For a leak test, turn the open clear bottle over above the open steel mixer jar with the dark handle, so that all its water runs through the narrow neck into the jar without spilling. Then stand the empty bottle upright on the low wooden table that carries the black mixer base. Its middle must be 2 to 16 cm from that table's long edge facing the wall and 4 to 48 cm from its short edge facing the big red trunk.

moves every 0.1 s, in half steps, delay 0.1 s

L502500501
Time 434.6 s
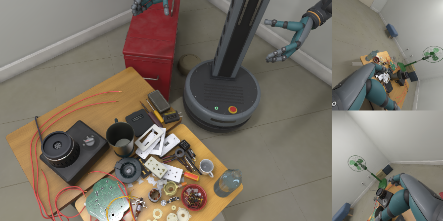C558 R489629435479523405403506523096t515488623i521606624m504606625r487607622l472604602e488568483 L585627402402521505497462593096t515512623i521394624m504394625r487393622l472396602e680594465

R502502494
R506506484500498500500
R509512465502492501500
R513518444502488501500
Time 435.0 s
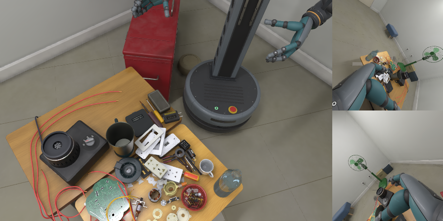C558 R490630432480524405403506522096t515488623i521606624m504606625r487607622l472604602e488568483 L586627402402521505497462593096t515512623i521394624m504394625r487393622l472396602e680594466

R520522427502486501500
R526524414502482501500
R530522407502478504500
R535518408502476504500
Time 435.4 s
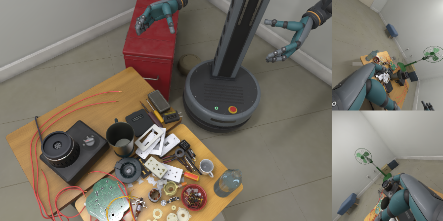C558 R495635415492524403401505509096t515488623i521606624m504606625r487607622l472604602e490574480 L586627402402521505497462593096t515512623i521394624m504394625r487393622l472396602e680594466

R539514408503474502500
R542512408503474502500
R544510409503474502500
R545506410503474502500
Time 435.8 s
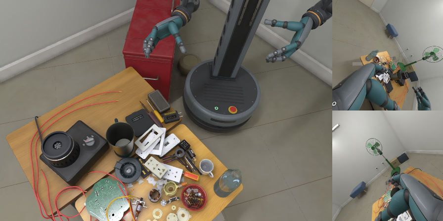C558 R504638394510526404401503490096t515488623i521606624m504606625r487607622l472604602e492581474 L586627402402521505497462593096t515512623i521394624m504394625r487393622l472396602e680594466

R549502412503472502500
R550500413503472502500
R554496416505472503500
R556492415505472503500
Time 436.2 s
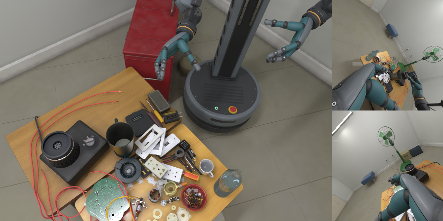C558 R515639374529528409405501470096t515488623i521606624m504606625r487607622l472604602e494587466 L586627402402521505497462593096t515512623i521394624m504394625r487393622l472396602e680594466

R556488415503472502500
R557484418503474502500
R557478421503474502500
R557474421503474502500e505500434
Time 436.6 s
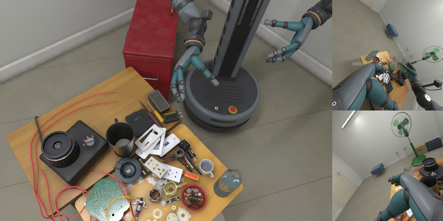C558 R529636355547531417413501451096t515488623i521606624m504606625r487607622l472604602e497591456 L586627401402521505497462593096t515512623i521394624m504394625r487393622l472396602e680594466

R555468421503476502500e500486421
R554462423503478502500e496472411
R548460428502480504500e496462411
R538462439501484503500e499458422
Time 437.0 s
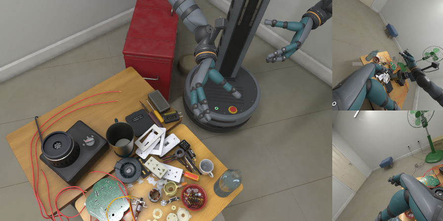C558 R542629337561533428423500436096t515488623i521606624m504606625r487607622l472604602e497588439 L586627401402521505497462593096t515512623i521394624m504394625r487393622l472396602e680594466

R527466456502490501500e503464442
R518476473502494501500e503476463
R511486488e502488479
hold
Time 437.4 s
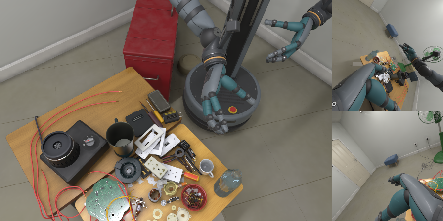C558 R547623329565534433428500430096t515488623i521606624m504606625r487607622l472604602e497581426 L586627402402521505497462593096t515512623i521394624m504394625r487393622l472396602e680594466

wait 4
R502498501
R503498502
hold
hold
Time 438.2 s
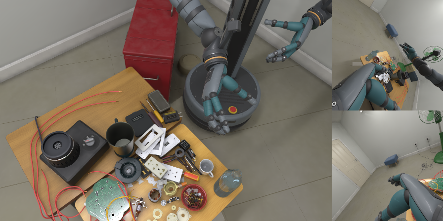C558 R548623328565535433428500430096t515488623i521606624m504606625r487607622l472604602e497580425 L586627402402521505497462593096t515512623i521394624m504394625r487393622l472396602e680594466

hold
R501502503 L500502500
R501508503e501508498 L500508500e499508497
R500514500e501516498 L501514503e501516498
R500520500e501524498 L501522503e500524500
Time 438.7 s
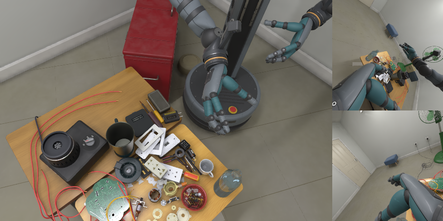C558 R548624329565534433428500430096t515488623i521606624m504606625r487607622l472604602e498581425 L586628401402521505497462593096t515512623i521394624m504394625r487393622l472396602e680595466

R501528503e500530500 L502530501e500532500
R501536503e500538500 L502536501e501538498
R499542502e501542498 L502542501e499542497
R500548500e504546498 L499548502e501544496
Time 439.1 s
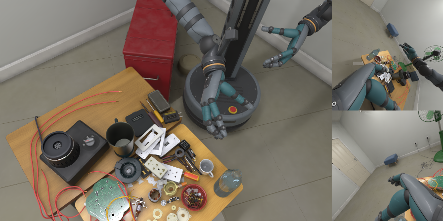C558 R548630329565534433428500430096t515488623i521606624m504606625r487607622l472604602e498588425 L586635401402521505497462593096t515512623i521394624m504394625r487393622l472396602e680601466

R502552501e506548499 L499552502e500544493
R501544503e503544499 L502546501e499542497
R501538503e500540500 L502538501e500540500
R502536501e501540498 L501538503e500540500
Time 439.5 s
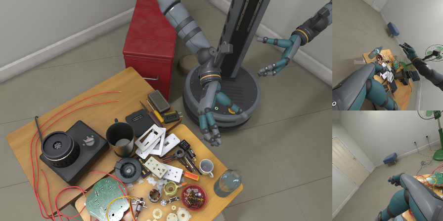C558 R548641328565534433428500430096t515488623i521606624m504606625r487607622l472604602e498598425 L586646401402521505497462593096t515512623i521394624m504394625r487393622l472396602e680611465

R502538501e501540498 L501540503e498540499
R502538501e501540498 L502538501e500540500
R501538503e501540498 L500538500e499540497
R501538503e500540500 L499538502e499540497
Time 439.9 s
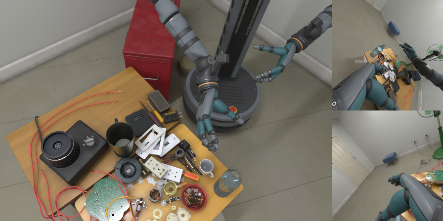C558 R548650328565534433428500430096t515488623i521606624m504606625r487607622l472604602e498607425 L586654401402521505497462593096t515512623i521394624m504394625r487393622l472396602e680619465

R499536502e500538500 L502538501e500540500
R500540500e501540498 L502540501e500540500
R502540501e501540498 L501540503e499540497
R502538501e500540500 L499538502e500540500
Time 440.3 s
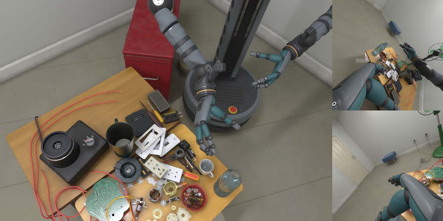C558 R547659328565534433428500430096t515488623i521606624m504606625r487607622l472604602e498616425 L586663401402521505497462593096t515512623i521394624m504394625r487393622l472396602e680628465

R501536503e500538500 L500536500e500540500
R501536503e500538500 L502536501e500540500
R500538500e501540498 L502540501e501540498
R500538500e501540498 L502540501e499542497
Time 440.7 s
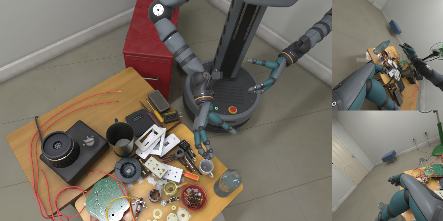C558 R548668329565535433428500430096t515488623i521606624m504606625r487607622l472604602e498624425 L586672401402521505497462593096t515512623i521394624m504394625r487393622l472396602e680637465

R502540501e501542498 L499540502e498542499
R501542503e500542500 L499542502e498542499
R501538503e500540500 L500540500e500542500
R500538500e500540500 L502538501e500540500
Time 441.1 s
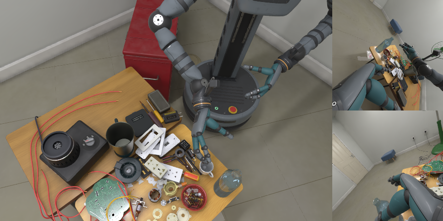C558 R548677329565534433428500430096t515488623i521606624m504606625r487607622l472604602e498634425 L586681402402521505497462593096t515512623i521394624m504394625r487393622l472396602e680646465

R500538500e501540498 L501538503e500540500
R502540501e501542498 L501542503e499540497
R502538501e500540500 L500540500e499542497
R501538503e500540500 L500538500e500542500
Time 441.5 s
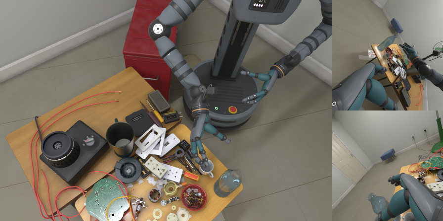C558 R548686328565534433428500430096t515488623i521606624m504606625r487607622l472604602e498643425 L586690402402521505497462593096t515512623i521394624m504394625r487393622l472396602e680655465

R499540502e500540500 L500540500e500542500
R500540500e501540498 L502540501e500540500
R502538501e501540498 L502538501e500540500
R502536501e500540500 L501538503e500540500
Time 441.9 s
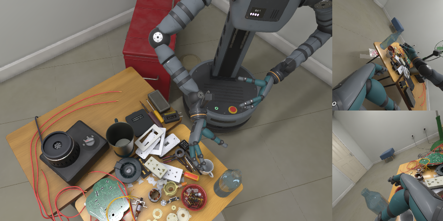C558 R548695328565534433428500430096t515488623i521606624m504606625r487607622l472604602e498652425 L586699401402521505497462593096t515512623i521394624m504394625r487393622l472396602e680664465

R499534502e497538501 L499534502e499540502
R499526502e496532499 L500528500e499538504
R500518500e498522499 L500520500e499528502
R500510500e500514500 L501512503e500514500
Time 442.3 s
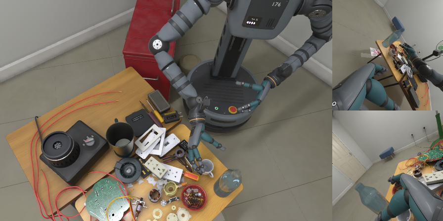C558 R548702329565534433428500430096t515488623i521606624m504606625r487607622l472604602e498660425 L586706401402521505497462593096t515512623i521394624m504394625r487393622l472396602e680673465

Re500504500
R501502503
hold
hold
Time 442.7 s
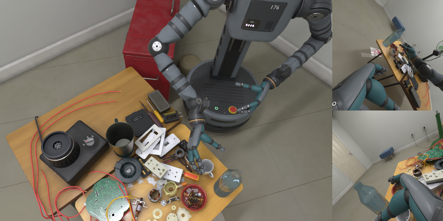C558 R548703329565534433428500430096t515488623i521606624m504606625r487607622l472604602e497661425 L586708402402521505497462593096t515512623i521394624m504394625r487393622l472396602e680675466

hold
R506504494t500503501i500497501m500497500r500497500l500498501
R512508486t500505501i500495501m500495500r500495500l500497502e515502481
R522514474m500495500r500495500e526500464
R534520463t500505500i500495500m500495500r500495500e540500450
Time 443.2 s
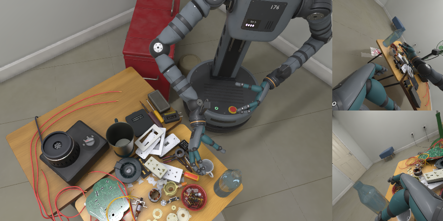C558 R549705327565534433428500430096t515490624i521603625m504604625r488604622l472603603e499662423 L586708402402521505497462593096t515512623i521394624m504394625r487393622l472396602e680675466

R544524455t500505501i500498500m500499500l500497502e554502444
R548524450498500499500t500512502i500494501m500497500e563508448 L500500500
R543520457t500501500i500499500
R536518464t500498499
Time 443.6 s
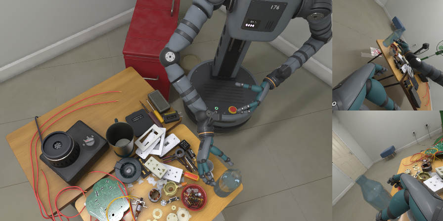C558 R558710317566534433429500430086t515498625i521598626m504600625r488599622l472599605e510663412 L586708402402521505497462593096t515512623i521394624m504394625r487393622l472396602e680675466

R530514469502500501500i500502500
R527512474t500501500i500498500m500497500r500497500
R519510482t500505500i500496500m500495500r500495500l501495502
R512506489m500495500r500495500l501493503
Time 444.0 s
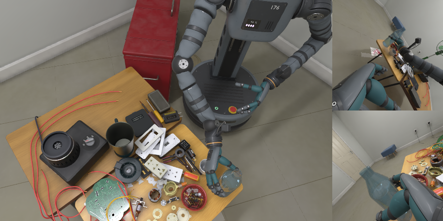C558 R565713310566534433429500430085t515497624i521597626m504597625r488598622l472599605e521665407 L586708401402521505497462593096t515512623i521394624m504394625r487393622l472396602e680675466

R505504496t500504500i500496500m500495500r500495500
Rt500501500i500501500m500499500r500496500l500498501
Rt500508500i500496500m500498500l500499500
Rt500502500i500499500m500498500r500498500l500497501
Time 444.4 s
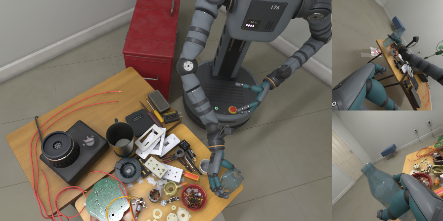C558 R567714308566534433429500430075t515502624i521592626m504592625r488592622l473592608e525666406 L586708401402521505497462593096t515512623i521394624m504394625r487393622l472396602e680675466

Rt500504500i500496500m500495500r500495500l500495501
Rt500504500i500496500m500495500l500492501
Rm500495500r500495500
Rt500504500i500496500m500495500r500495500l500501500
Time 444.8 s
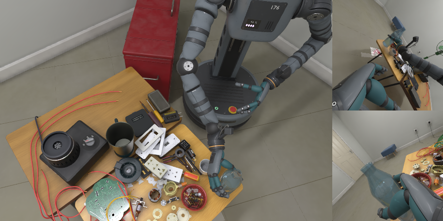C558 R567714308566534433429500430066t515507625i521589626m504587625r488587622l473587609e525666406 L586708401402521505497462593096t515512623i521394624m504394625r487393622l472396602e680675466

Rt500504500i500496500m500495500r500495500l500502500
Ri500496500m500495500r500495500
Rt500499500i500496500m500495500r500501500
Ri500495500m500495500
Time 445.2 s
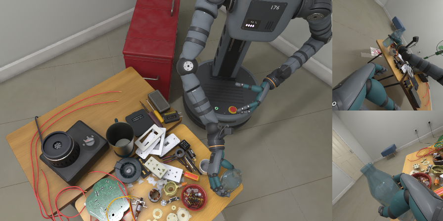C558 R567714308566534433429500430057t515511624i521584626m504581625r488584622l473587609e524666406 L586708401402521505497462593096t515512623i521394624m504394625r487393622l472396602e680675466

Ri500495500m500495500
Ri500495500m499500500
Ri500495500m500501500
Ri500494500
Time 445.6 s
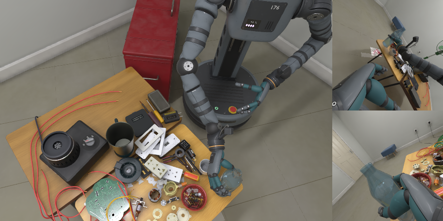C558 R567714308566534433429500430054t515509624i521578626m504578626r488585622l473587609e525666406 L586708401402521505497462593096t515512623i521394624m504394625r487393622l472396602e680675466

Rt500507499i500496499m500497499r500499500
Rt501519498i500492499m500494499r500498500l500499500
Rt502529495i500487497m500491498r500496500l500498500
Rt502527495i500486497m500491498
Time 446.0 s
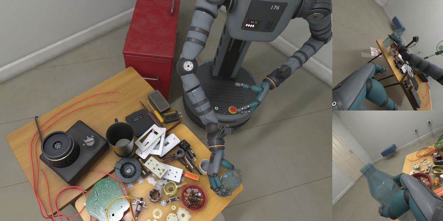C558 R567714308566534433429500430049t515513624i521575625m504578625r488584622l473587609e525666406 L586708401402521505497462593096t515512623i521394624m504394625r487393622l472396602e680675466

Rt501527495i499483497m500489498r500496500l500498500
Rr500495500
Rl500498501
R499498502l500498500
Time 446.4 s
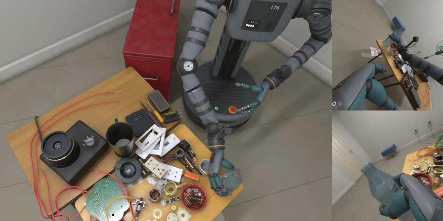C558 R567714308566534433429500430046t515515624i521574625m504577625r488583622l473585609e525666406 L586708401402521505497462593096t515512623i521394624m504394625r487393622l472396602e680675466

R499496502
R499488502
R497472501
R496446499l500497501e468466491
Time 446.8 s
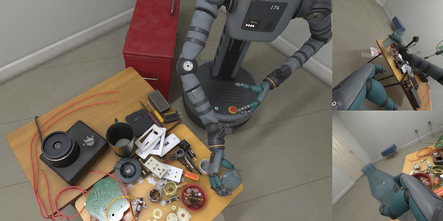C558 R567714308566534433429500430046t515515624i520574625m504577625r487583622l472585609e524665406 L586708401402521505497462593096t515512623i521394624m504394625r487393622l472396602e680675466

R491424503e456444483
R478412507500506500500e450424481
R463408512500512500500l501499500e450412481
R450412515499516502500e456410487
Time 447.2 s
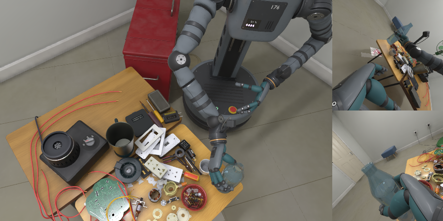C558 R564700309564534432427500432046t515515624i520574625m504577626r487583622l472584609e515654403 L586708401402521505497462593096t515512623i521394624m504394625r487393622l472396602e680675466

R437418516500522500500e463414495
R426430518498524499500e461426508
R417444524499524497500
R411464530499522490500
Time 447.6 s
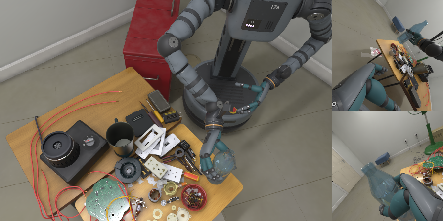C558 R551683312553534422417500444046t515515624i520574625m504577626r487583622l472585609e505636403 L586708401402521505497462593096t515512623i521394624m504394625r487393622l472396602e680675466

R407480535497518483500
R409498540496514478500
R414514543494510472500
R422528545492508468500
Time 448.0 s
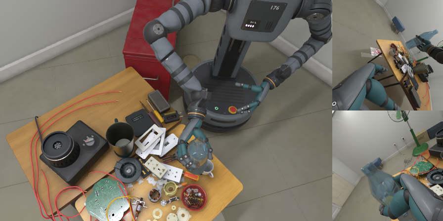C558 R530679320545527415411510456046t515515624i520574625m504577626r487583622l472585609e493633414 L586708401402521505497462593096t515512623i521394624m504394625r487393622l472396602e680675466

R431536543492506468500
R437540540492502468500
R446540538493500467500
R456536533492500466500
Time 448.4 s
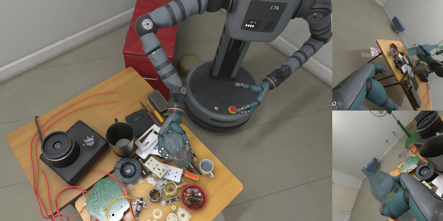C558 R514686329546511412414529458046t515515624i520574625m504577626r487583622l472585609e486638426 L586708401402521505497462593096t515512623i521394624m504394625r487393622l472396602e680675466

R465530527492502466500
R477524521494502470500
R486516514495500475500
R493508507498500482500
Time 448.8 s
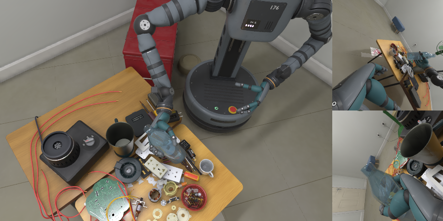C558 R506693335546494412423547456046t514515624i520574625m504577626r487583622l472585609e485643432 L585708401402521505497462593096t515512623i521394624m504394625r487393622l472396602e680675466

R498502503498500489500
R500496500499500494500
R502496501
hold
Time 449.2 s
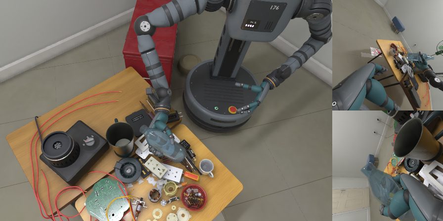C558 R505694336546488412428554455046t514515624i520574625m504577626r487583622l472585609e485644432 L585708401402521505497462593096t515512623i521394624m504394625r487393622l472396602e680675466

hold
R497498501498500496500m501489497r500496499l500498501
R493498503497500491500
R488498504497500483500
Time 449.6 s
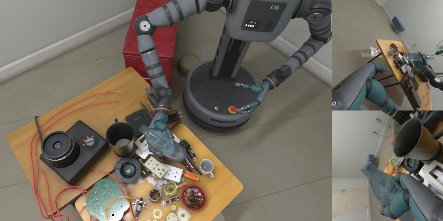C558 R504694336546487412429554455046t514515624i520574625m504577626r487583622l472585609e485644432 L585708401402521505497462593096t515512623i521394624m504394625r487393622l472396602e680675466

R483496503495500475500t503526495i500485497l500499500
R479496503492502468500
R478494504492502466500
R482492505492500466500
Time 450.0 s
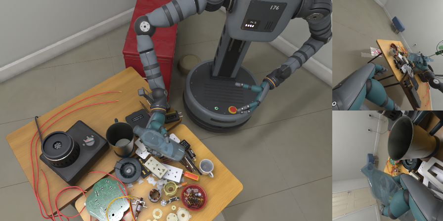C558 R500694336542475413439564453046t514515624i520574625m504577625r487583621l472586609e485645434 L585708401402521505497462593096t515512623i521394624m504394625r487393622l472396602e680675466

R485488504493500467500
R491488503493500471500
R494488501495500475500t503528494i500484497l500498500
R497490501496500478500
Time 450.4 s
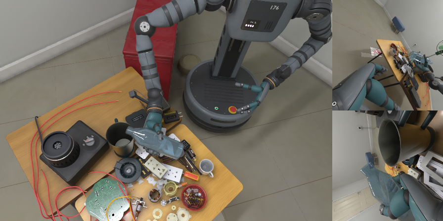C558 R497692337534460415456574448045t515515624i520575625m504577625r487583621l472586609e485646435 L585708401402521505497462593096t515512623i521394624m504394625r487393622l472396602e680675466

R499488502495500482500
R502490501496500485500
R503488499497500486500l500497501
R503488499498500484500
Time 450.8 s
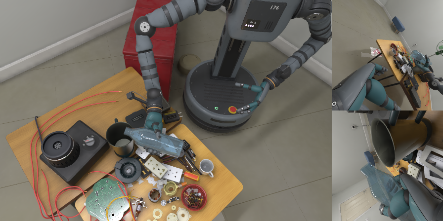C558 R496690337528453416467577446045t515516623i520575625m504577625r487583621l472586609e485647435 L585708401402521505497462593096t515512623i521394624m504394625r487393622l472396602e680675466

R502488501497500483500
R502488501496500485500
R502488501497500486500l500499500
R502488501497500486500
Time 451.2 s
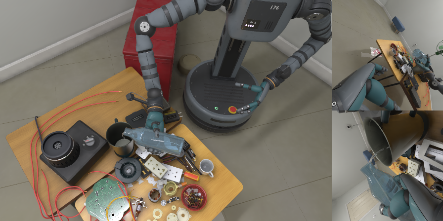C558 R496688337522448418477579444045t515516623i520575625m504577625r487583621l472585609e485647435 L585708401402521505497462593096t515512623i521394624m504394625r487393622l472396602e680675466

R500488500496500485500
R500488500496500485500
R500488500497500486500
R500488500498500484500
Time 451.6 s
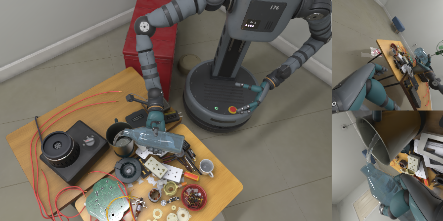C558 R495686337516443419486580441045t515516623i520575625m504577625r487583621l472586609e485647435 L585708401402521505497462593096t515512623i521394624m504394625r487393622l472396602e680675466

R500486500497500483500
R499486502496500485500
R499488502497500486500t501527494l500498500e501494496
R499488502497500486500
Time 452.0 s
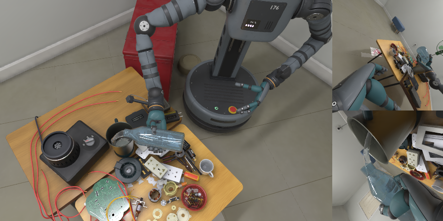C558 R495683337509440421495579439045t516516623i520575625m504577625r487583621l472586609e484646436 L585708401402521505497462593096t515512623i521394624m504394625r487393622l472396602e680675466

R499488502497500486500
R496490502497500486500l500497501
R496488502496500485500
R495488504496500485500
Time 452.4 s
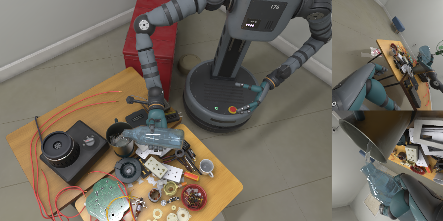C558 R494681338502437422504578437045t516516623i520575625m504577625r487583621l472585609e484645436 L585708401402521505497462593096t515512623i521394624m504394625r487393622l472396602e680675465

R495488504497500486500
R493488503497500483500l500499500
R492486502496500481500
R491484503494500479500
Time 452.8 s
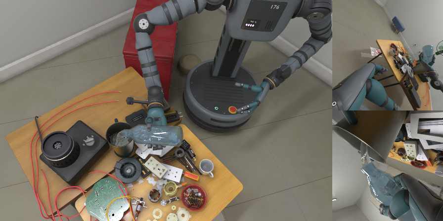C558 R492679338494435424513575435045t516516623i520575625m504577625r487583621l472585609e484645436 L585708401402521505497462593096t515512623i521394624m504394625r487393622l472396602e680675465

R488482504494500477500
R482480505493500471500
R478478507493500467500
R476480508493500464500
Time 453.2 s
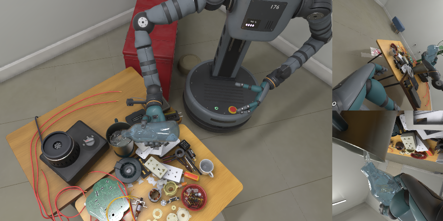C558 R488675339481434427527568432045t516516623i520575625m504577625r487583621l472585609e483644438 L585708401402521505497462593096t515512623i521394624m504394625r487393622l472396602e680675465

R474480507490500465500
R473480508492500466500
R470482509492500466500
R468484508491500463500
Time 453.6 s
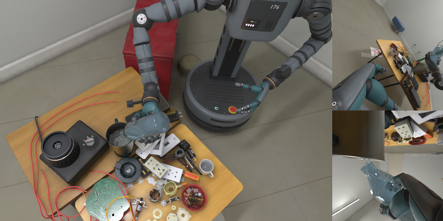C558 R481671341463438431544553428045t516516623i520575625m504577625r487583621l472585609e482642440 L585708401402521505497462593096t515512623i521394624m504394625r487393622l472396602e680675465

R468486508492500466500
R470488509492500468500
R476490508493500474500
R484492506495500482500
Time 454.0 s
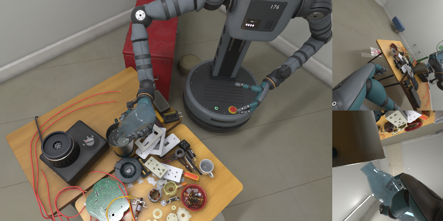C558 R474669342447445435556535425045t516516623i520575625m504577625r487583621l472585609e481641442 L585708401402521505497462593096t515512623i521394624m504394625r487393622l472396602e680675465

R489494505498500489500
hold
R500498500498500499500
hold
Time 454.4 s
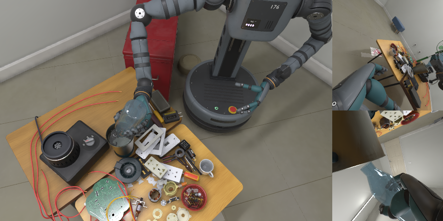C558 R470668343442449436560528425045t516516623i520575625m504577625r487583621l472585609e481640443 L585708401402521505497462593096t515512623i521394624m504394625r487393622l472396602e680675465

R502498501
hold
hold
hold
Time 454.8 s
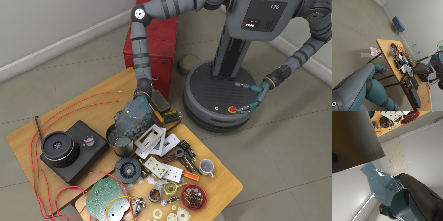C558 R471668343442449436560527424045t516516623i520575625m504577625r487583621l472585609e481641443 L585708401402521505497462593096t515512623i521394624m504394625r487393622l472396602e680675465

hold
hold
hold
hold
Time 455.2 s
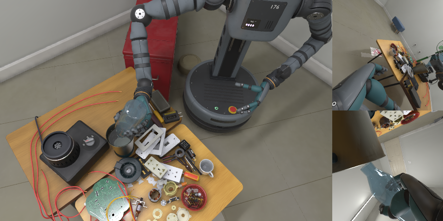C558 R471668343442449436560527424045t516516623i520575625m504577625r487583621l472585609e481641443 L585708401402521505497462593096t515512623i521394624m504394625r487393622l472396602e680675465

hold
hold
hold
hold
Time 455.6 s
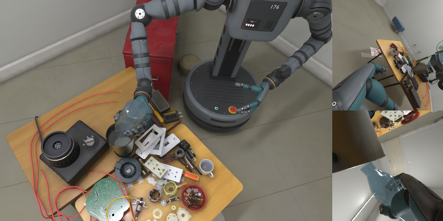C558 R470668343442449436560527424045t516516623i520575625m504577625r487583621l472585609e481641443 L585708401402521505497462593096t515512623i521394624m504394625r487393622l472396602e680675465

hold
hold
hold
hold
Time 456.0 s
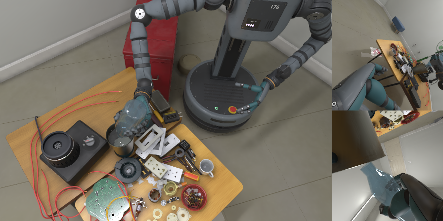C558 R471668343442449436560527424045t516516623i520575625m504577625r487583621l472585609e481641443 L585708401402521505497462593096t515512623i521394624m504394625r487393622l472396602e680675465

hold
hold
R501486503501500503500
R497472505503500507500
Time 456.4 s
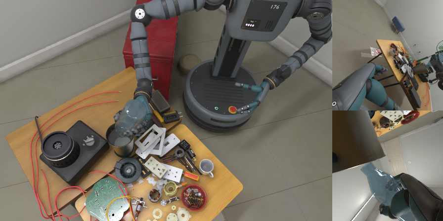C558 R471668343442449436560527424045t516516623i520575625m504577625r487583621l472585609e481641443 L585708401402521505497462593096t515512623i521394624m504394625r487393622l472396602e680675465

R492468509504500519500
R484470513507500536500
R476474518512502547500
R472478524513502552500
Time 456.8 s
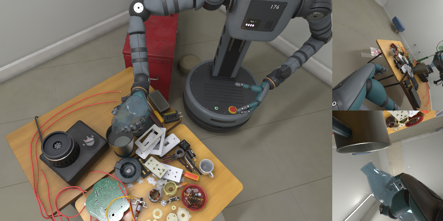C558 R469662345450443434554539426045t516516623i520575625m504577625r487583621l472585609e479637447 L585708401402521505497462593096t515512623i521394624m504394625r487393622l472396602e680675465

R466482530512502554500
R459488533514506555500
R458494534514508555500
R457498536514508555500
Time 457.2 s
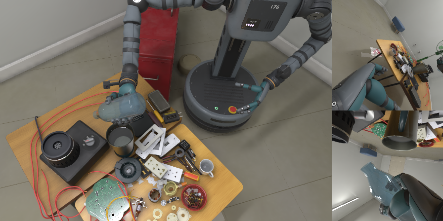C558 R462658351474435429531564430045t516516623i520575625m504577625r487583621l472585609e478631453 L585708402402521505497462593096t515512623i521394624m504394625r487393622l472396602e680675465

R456504538517510554500
R456506538518510553500
R457510539518510553500
R457514539520512554500
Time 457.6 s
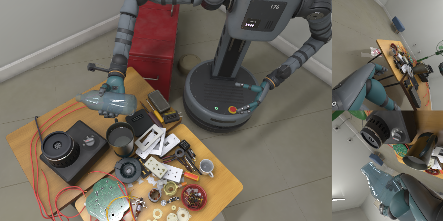C558 R452659358496438422496578438045t516516623i520575625m504577625r487583621l472585609e478628458 L585708401402521505497462593096t515512623i521394624m504394625r487393622l472396602e680675465

R457516539521512552500
R458518537522512550500
R460520536522512550500
R461522534522512550500
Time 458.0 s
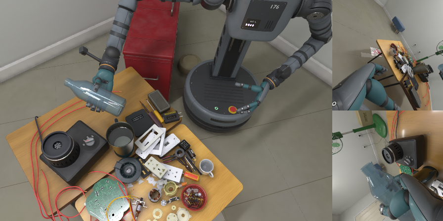C558 R443664366511453412458578453045t516516623i520575625m504577625r487583621l472585609e478625462 L585708401402521505497462593096t515512623i521394624m504394625r487393622l472396602e680675465

R462524535525512550500
R465526534527514549500e501500513 Le500502500
R466530533528514548500
R470530528528512548500
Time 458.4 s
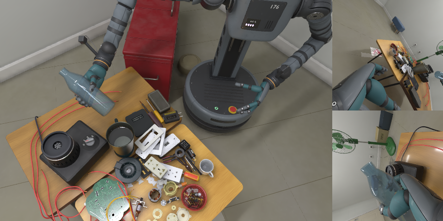C558 R435671374517477404427563472045t516516623i520575625m504577625r487583621l472585609e478625464 L585708401402521505497462593096t515512623i521394624m504394625r487393622l472396602e680675465

R471534529530512549500
R475536527531510547500
R477540523532510545500
R480544520532510545500
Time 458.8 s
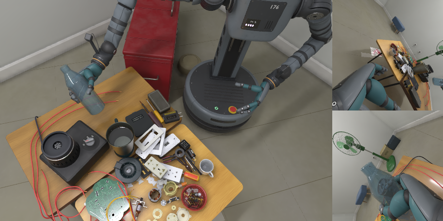C558 R428680380512505401407536491045t516516623i520575625m504577625r487583621l472585609e478625463 L585708401402521505497462593096t515512623i521394624m504394625r487393622l472396602e680675465

R482550519532508545500
R485558516530506542500
R488568511519504525500
R492574509
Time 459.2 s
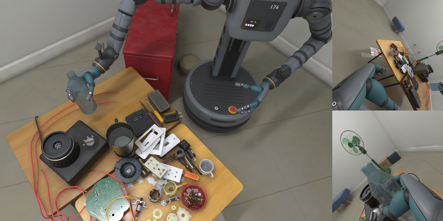C558 R423692384500530405400504502045t516516623i520575625m504577625r487583621l472585609e478630459 L585708401402521505497462593096t515512623i521394624m504394625r487393622l472396602e680675465

R497558505
R502534501
R502514501
hold
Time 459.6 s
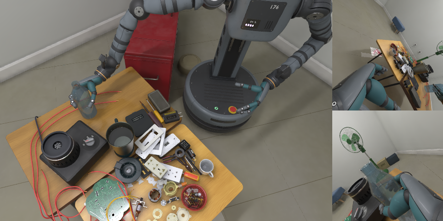C558 R421705385498533406400501502045t516516623i520575625m504577625r487583621l472585609e480640451 L585708401402521505497462593096t515512623i521394624m504394625r487393622l472396602e680675465

R502498501
hold
hold
hold
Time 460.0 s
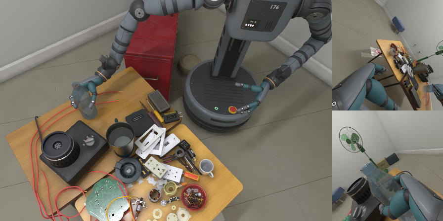C558 R422706385498533406400501503045t516516623i520575625m504577625r487583621l472585609e480640451 L585708402402521505497462593096t515512623i521394624m504394625r487393622l472396602e680675465

hold
R500496500
hold
hold
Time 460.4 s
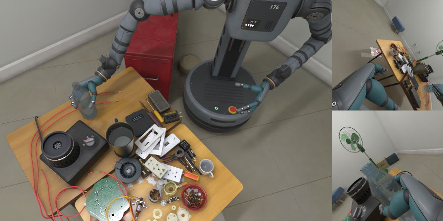C558 R421706385498533406400501503045t516516623i520575625m504577625r487583621l472585609e480640451 L585708401402521505497462593096t515512623i521394624m504394625r487393622l472396602e680675465

hold
R502500501
R502504501
R502508501
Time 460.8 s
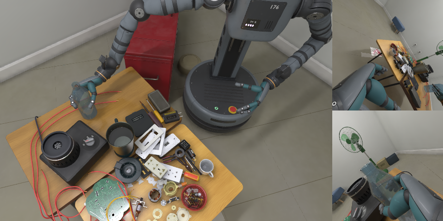C558 R421706385498533406400501503045t516516623i520575625m504577625r487583621l472585609e480640451 L585708401402521505497462593096t515512623i521394624m504394625r487393622l472396602e680675465

R502508501
R502508501
R502508501
R502510501
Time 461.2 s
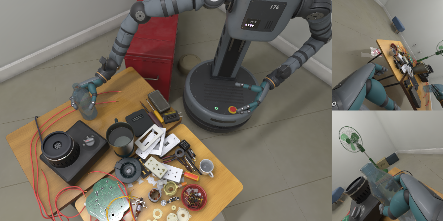C558 R421708385498533405400501502045t516515623i521575625m504577625r487583621l472585609e480642450 L585708401402521505497462593096t515512623i521394624m504394625r487393622l472396602e680675465

R503514499
R502498501
hold
hold
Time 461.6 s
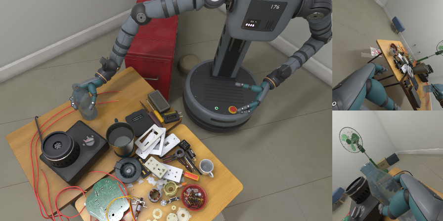C558 R421708385498533406400501503045t517515623i521575625m505576625r487582621l472585609e480643449 L586708402402521505497462593096t515512623i521394624m504394625r487393622l472396602e680675465

hold
hold
hold
Rt500517498i500490499m500494499r500498500
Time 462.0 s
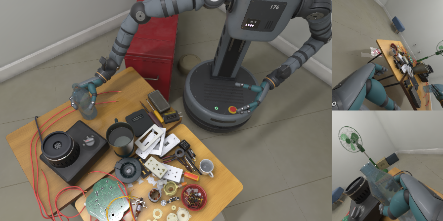C558 R421708385498533406400501503045t517515623i521575625m504576625r487582621l472585609e480642450 L585708401402521505497462593096t515512623i521394624m504394625r487393622l472396602e680675465

R504500501t500503500i500498500m500499500r500499500l500499500
Rt500499500i500501500m500501500r500501500l500501500
Rt500499500i500501500m500501500r500502500l500502500
Ri500502500m500502500r500502500l501500500
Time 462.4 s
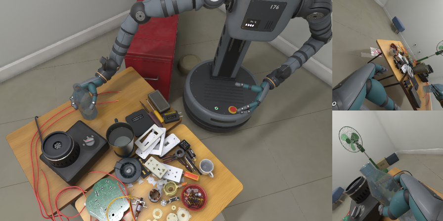C558 R421708385498533406400501503049t516513624i521576625m504577626r487583621l472585609e480642450 L585708401402521505497462593096t515512623i521394624m504394625r487393622l472396602e680675465

Rt500499500i500502500m500503500r500503500l500503500
Rt500494500i500509500m500508499r500507500l500504500
Rt499486501i500516500m500513500r500512500l500508498
R500496500m500512500r500511500l500508497
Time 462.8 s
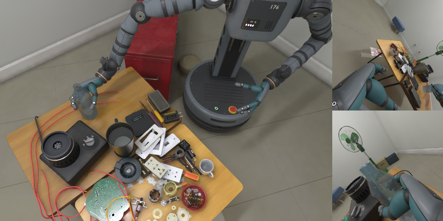C558 R422708385498533406400501502055t516511624i521580625m504581625r487587621l472589609e480642450 L585708401402521505497462593096t515512623i521394624m504394625r487393622l472396602e680675465

Rt499493500i500508500r500505500
Rr500499500l499503499
hold
R501496506t500497500i500504500m500505500r500502500l500503499
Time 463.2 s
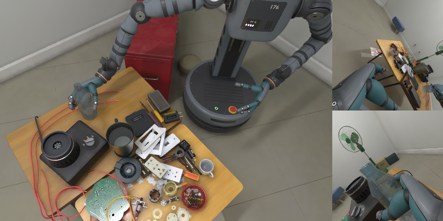C558 R421708385498533406400501502079t515499624i521594625m504593625r487596622l473596607e480642450 L585708401402521505497462593096t515512623i521394624m504394625r487393622l472396602e680675465

R502492516t500491500i500508500m500510500r500508500l500507497
R502486530t500489499i500508500m500512500r500511500l500508496
R502476552
R503466572i500504499
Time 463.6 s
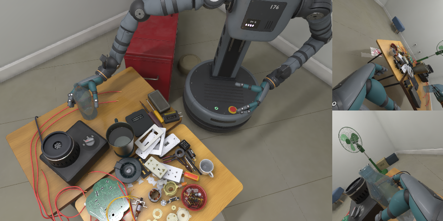C558 R421707388498533406400501503096t515491624i521602625m504602626r487603622l472601604e480640452 L585708401402521505497462593096t515512623i521394624m504394625r487393622l472396602e680675465

R504454582
R504448582
R504448574
R503456557
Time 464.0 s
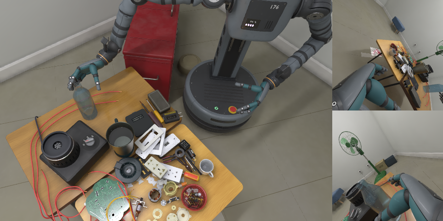C558 R422697405497533406400501503096t515488623i521605624m504606626r487606622l472604602e478628462 L585708402402521505497462593096t515512623i521394624m504394625r487393622l472396602e680675465

R502468537
R501480520
R501490510
hold
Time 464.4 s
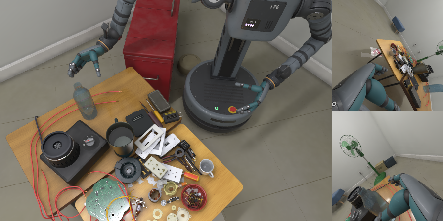C558 R422690414498533406400501503096t515488623i521606624m504606626r487606622l472604602e479621467 L585708402402521505497462593096t515512623i521394624m504394625r487393622l472396602e680675465

hold
hold
hold
hold
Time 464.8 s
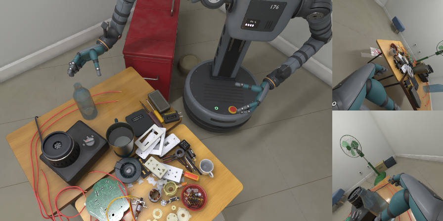C558 R422690415498533406400501502096t515488623i521606624m504606626r487606622l472604602e479621467 L585708402402521505497462593096t515512623i521394624m504394625r487393622l472396602e680675465

hold
hold
hold
hold
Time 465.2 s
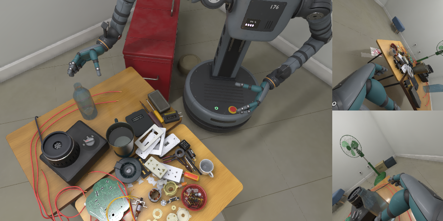C558 R422690415498533406400501503096t515488623i521606624m504606626r487606622l472604602e479621467 L585708402402521505497462593096t515512623i521394624m504394625r487393622l472396602e680675465

hold
hold
hold
hold
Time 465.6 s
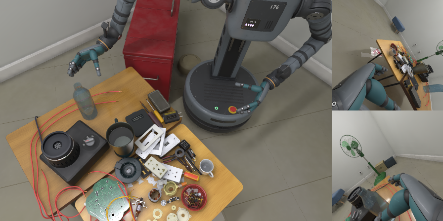C558 R422690414498533406400501503096t515488623i521606624m504606626r487606622l472604602e479621467 L585708402402521505497462593096t515512623i521394624m504394625r487393622l472396602e680675465

hold
hold
hold
hold
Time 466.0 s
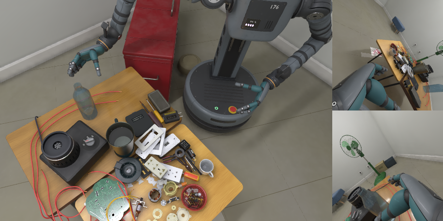C558 R422690414498533406400501503096t515488623i521606624m504606626r487606622l472604602e479621467 L585708402402521505497462593096t515512623i521394624m504394625r487393622l472396602e680675465

done
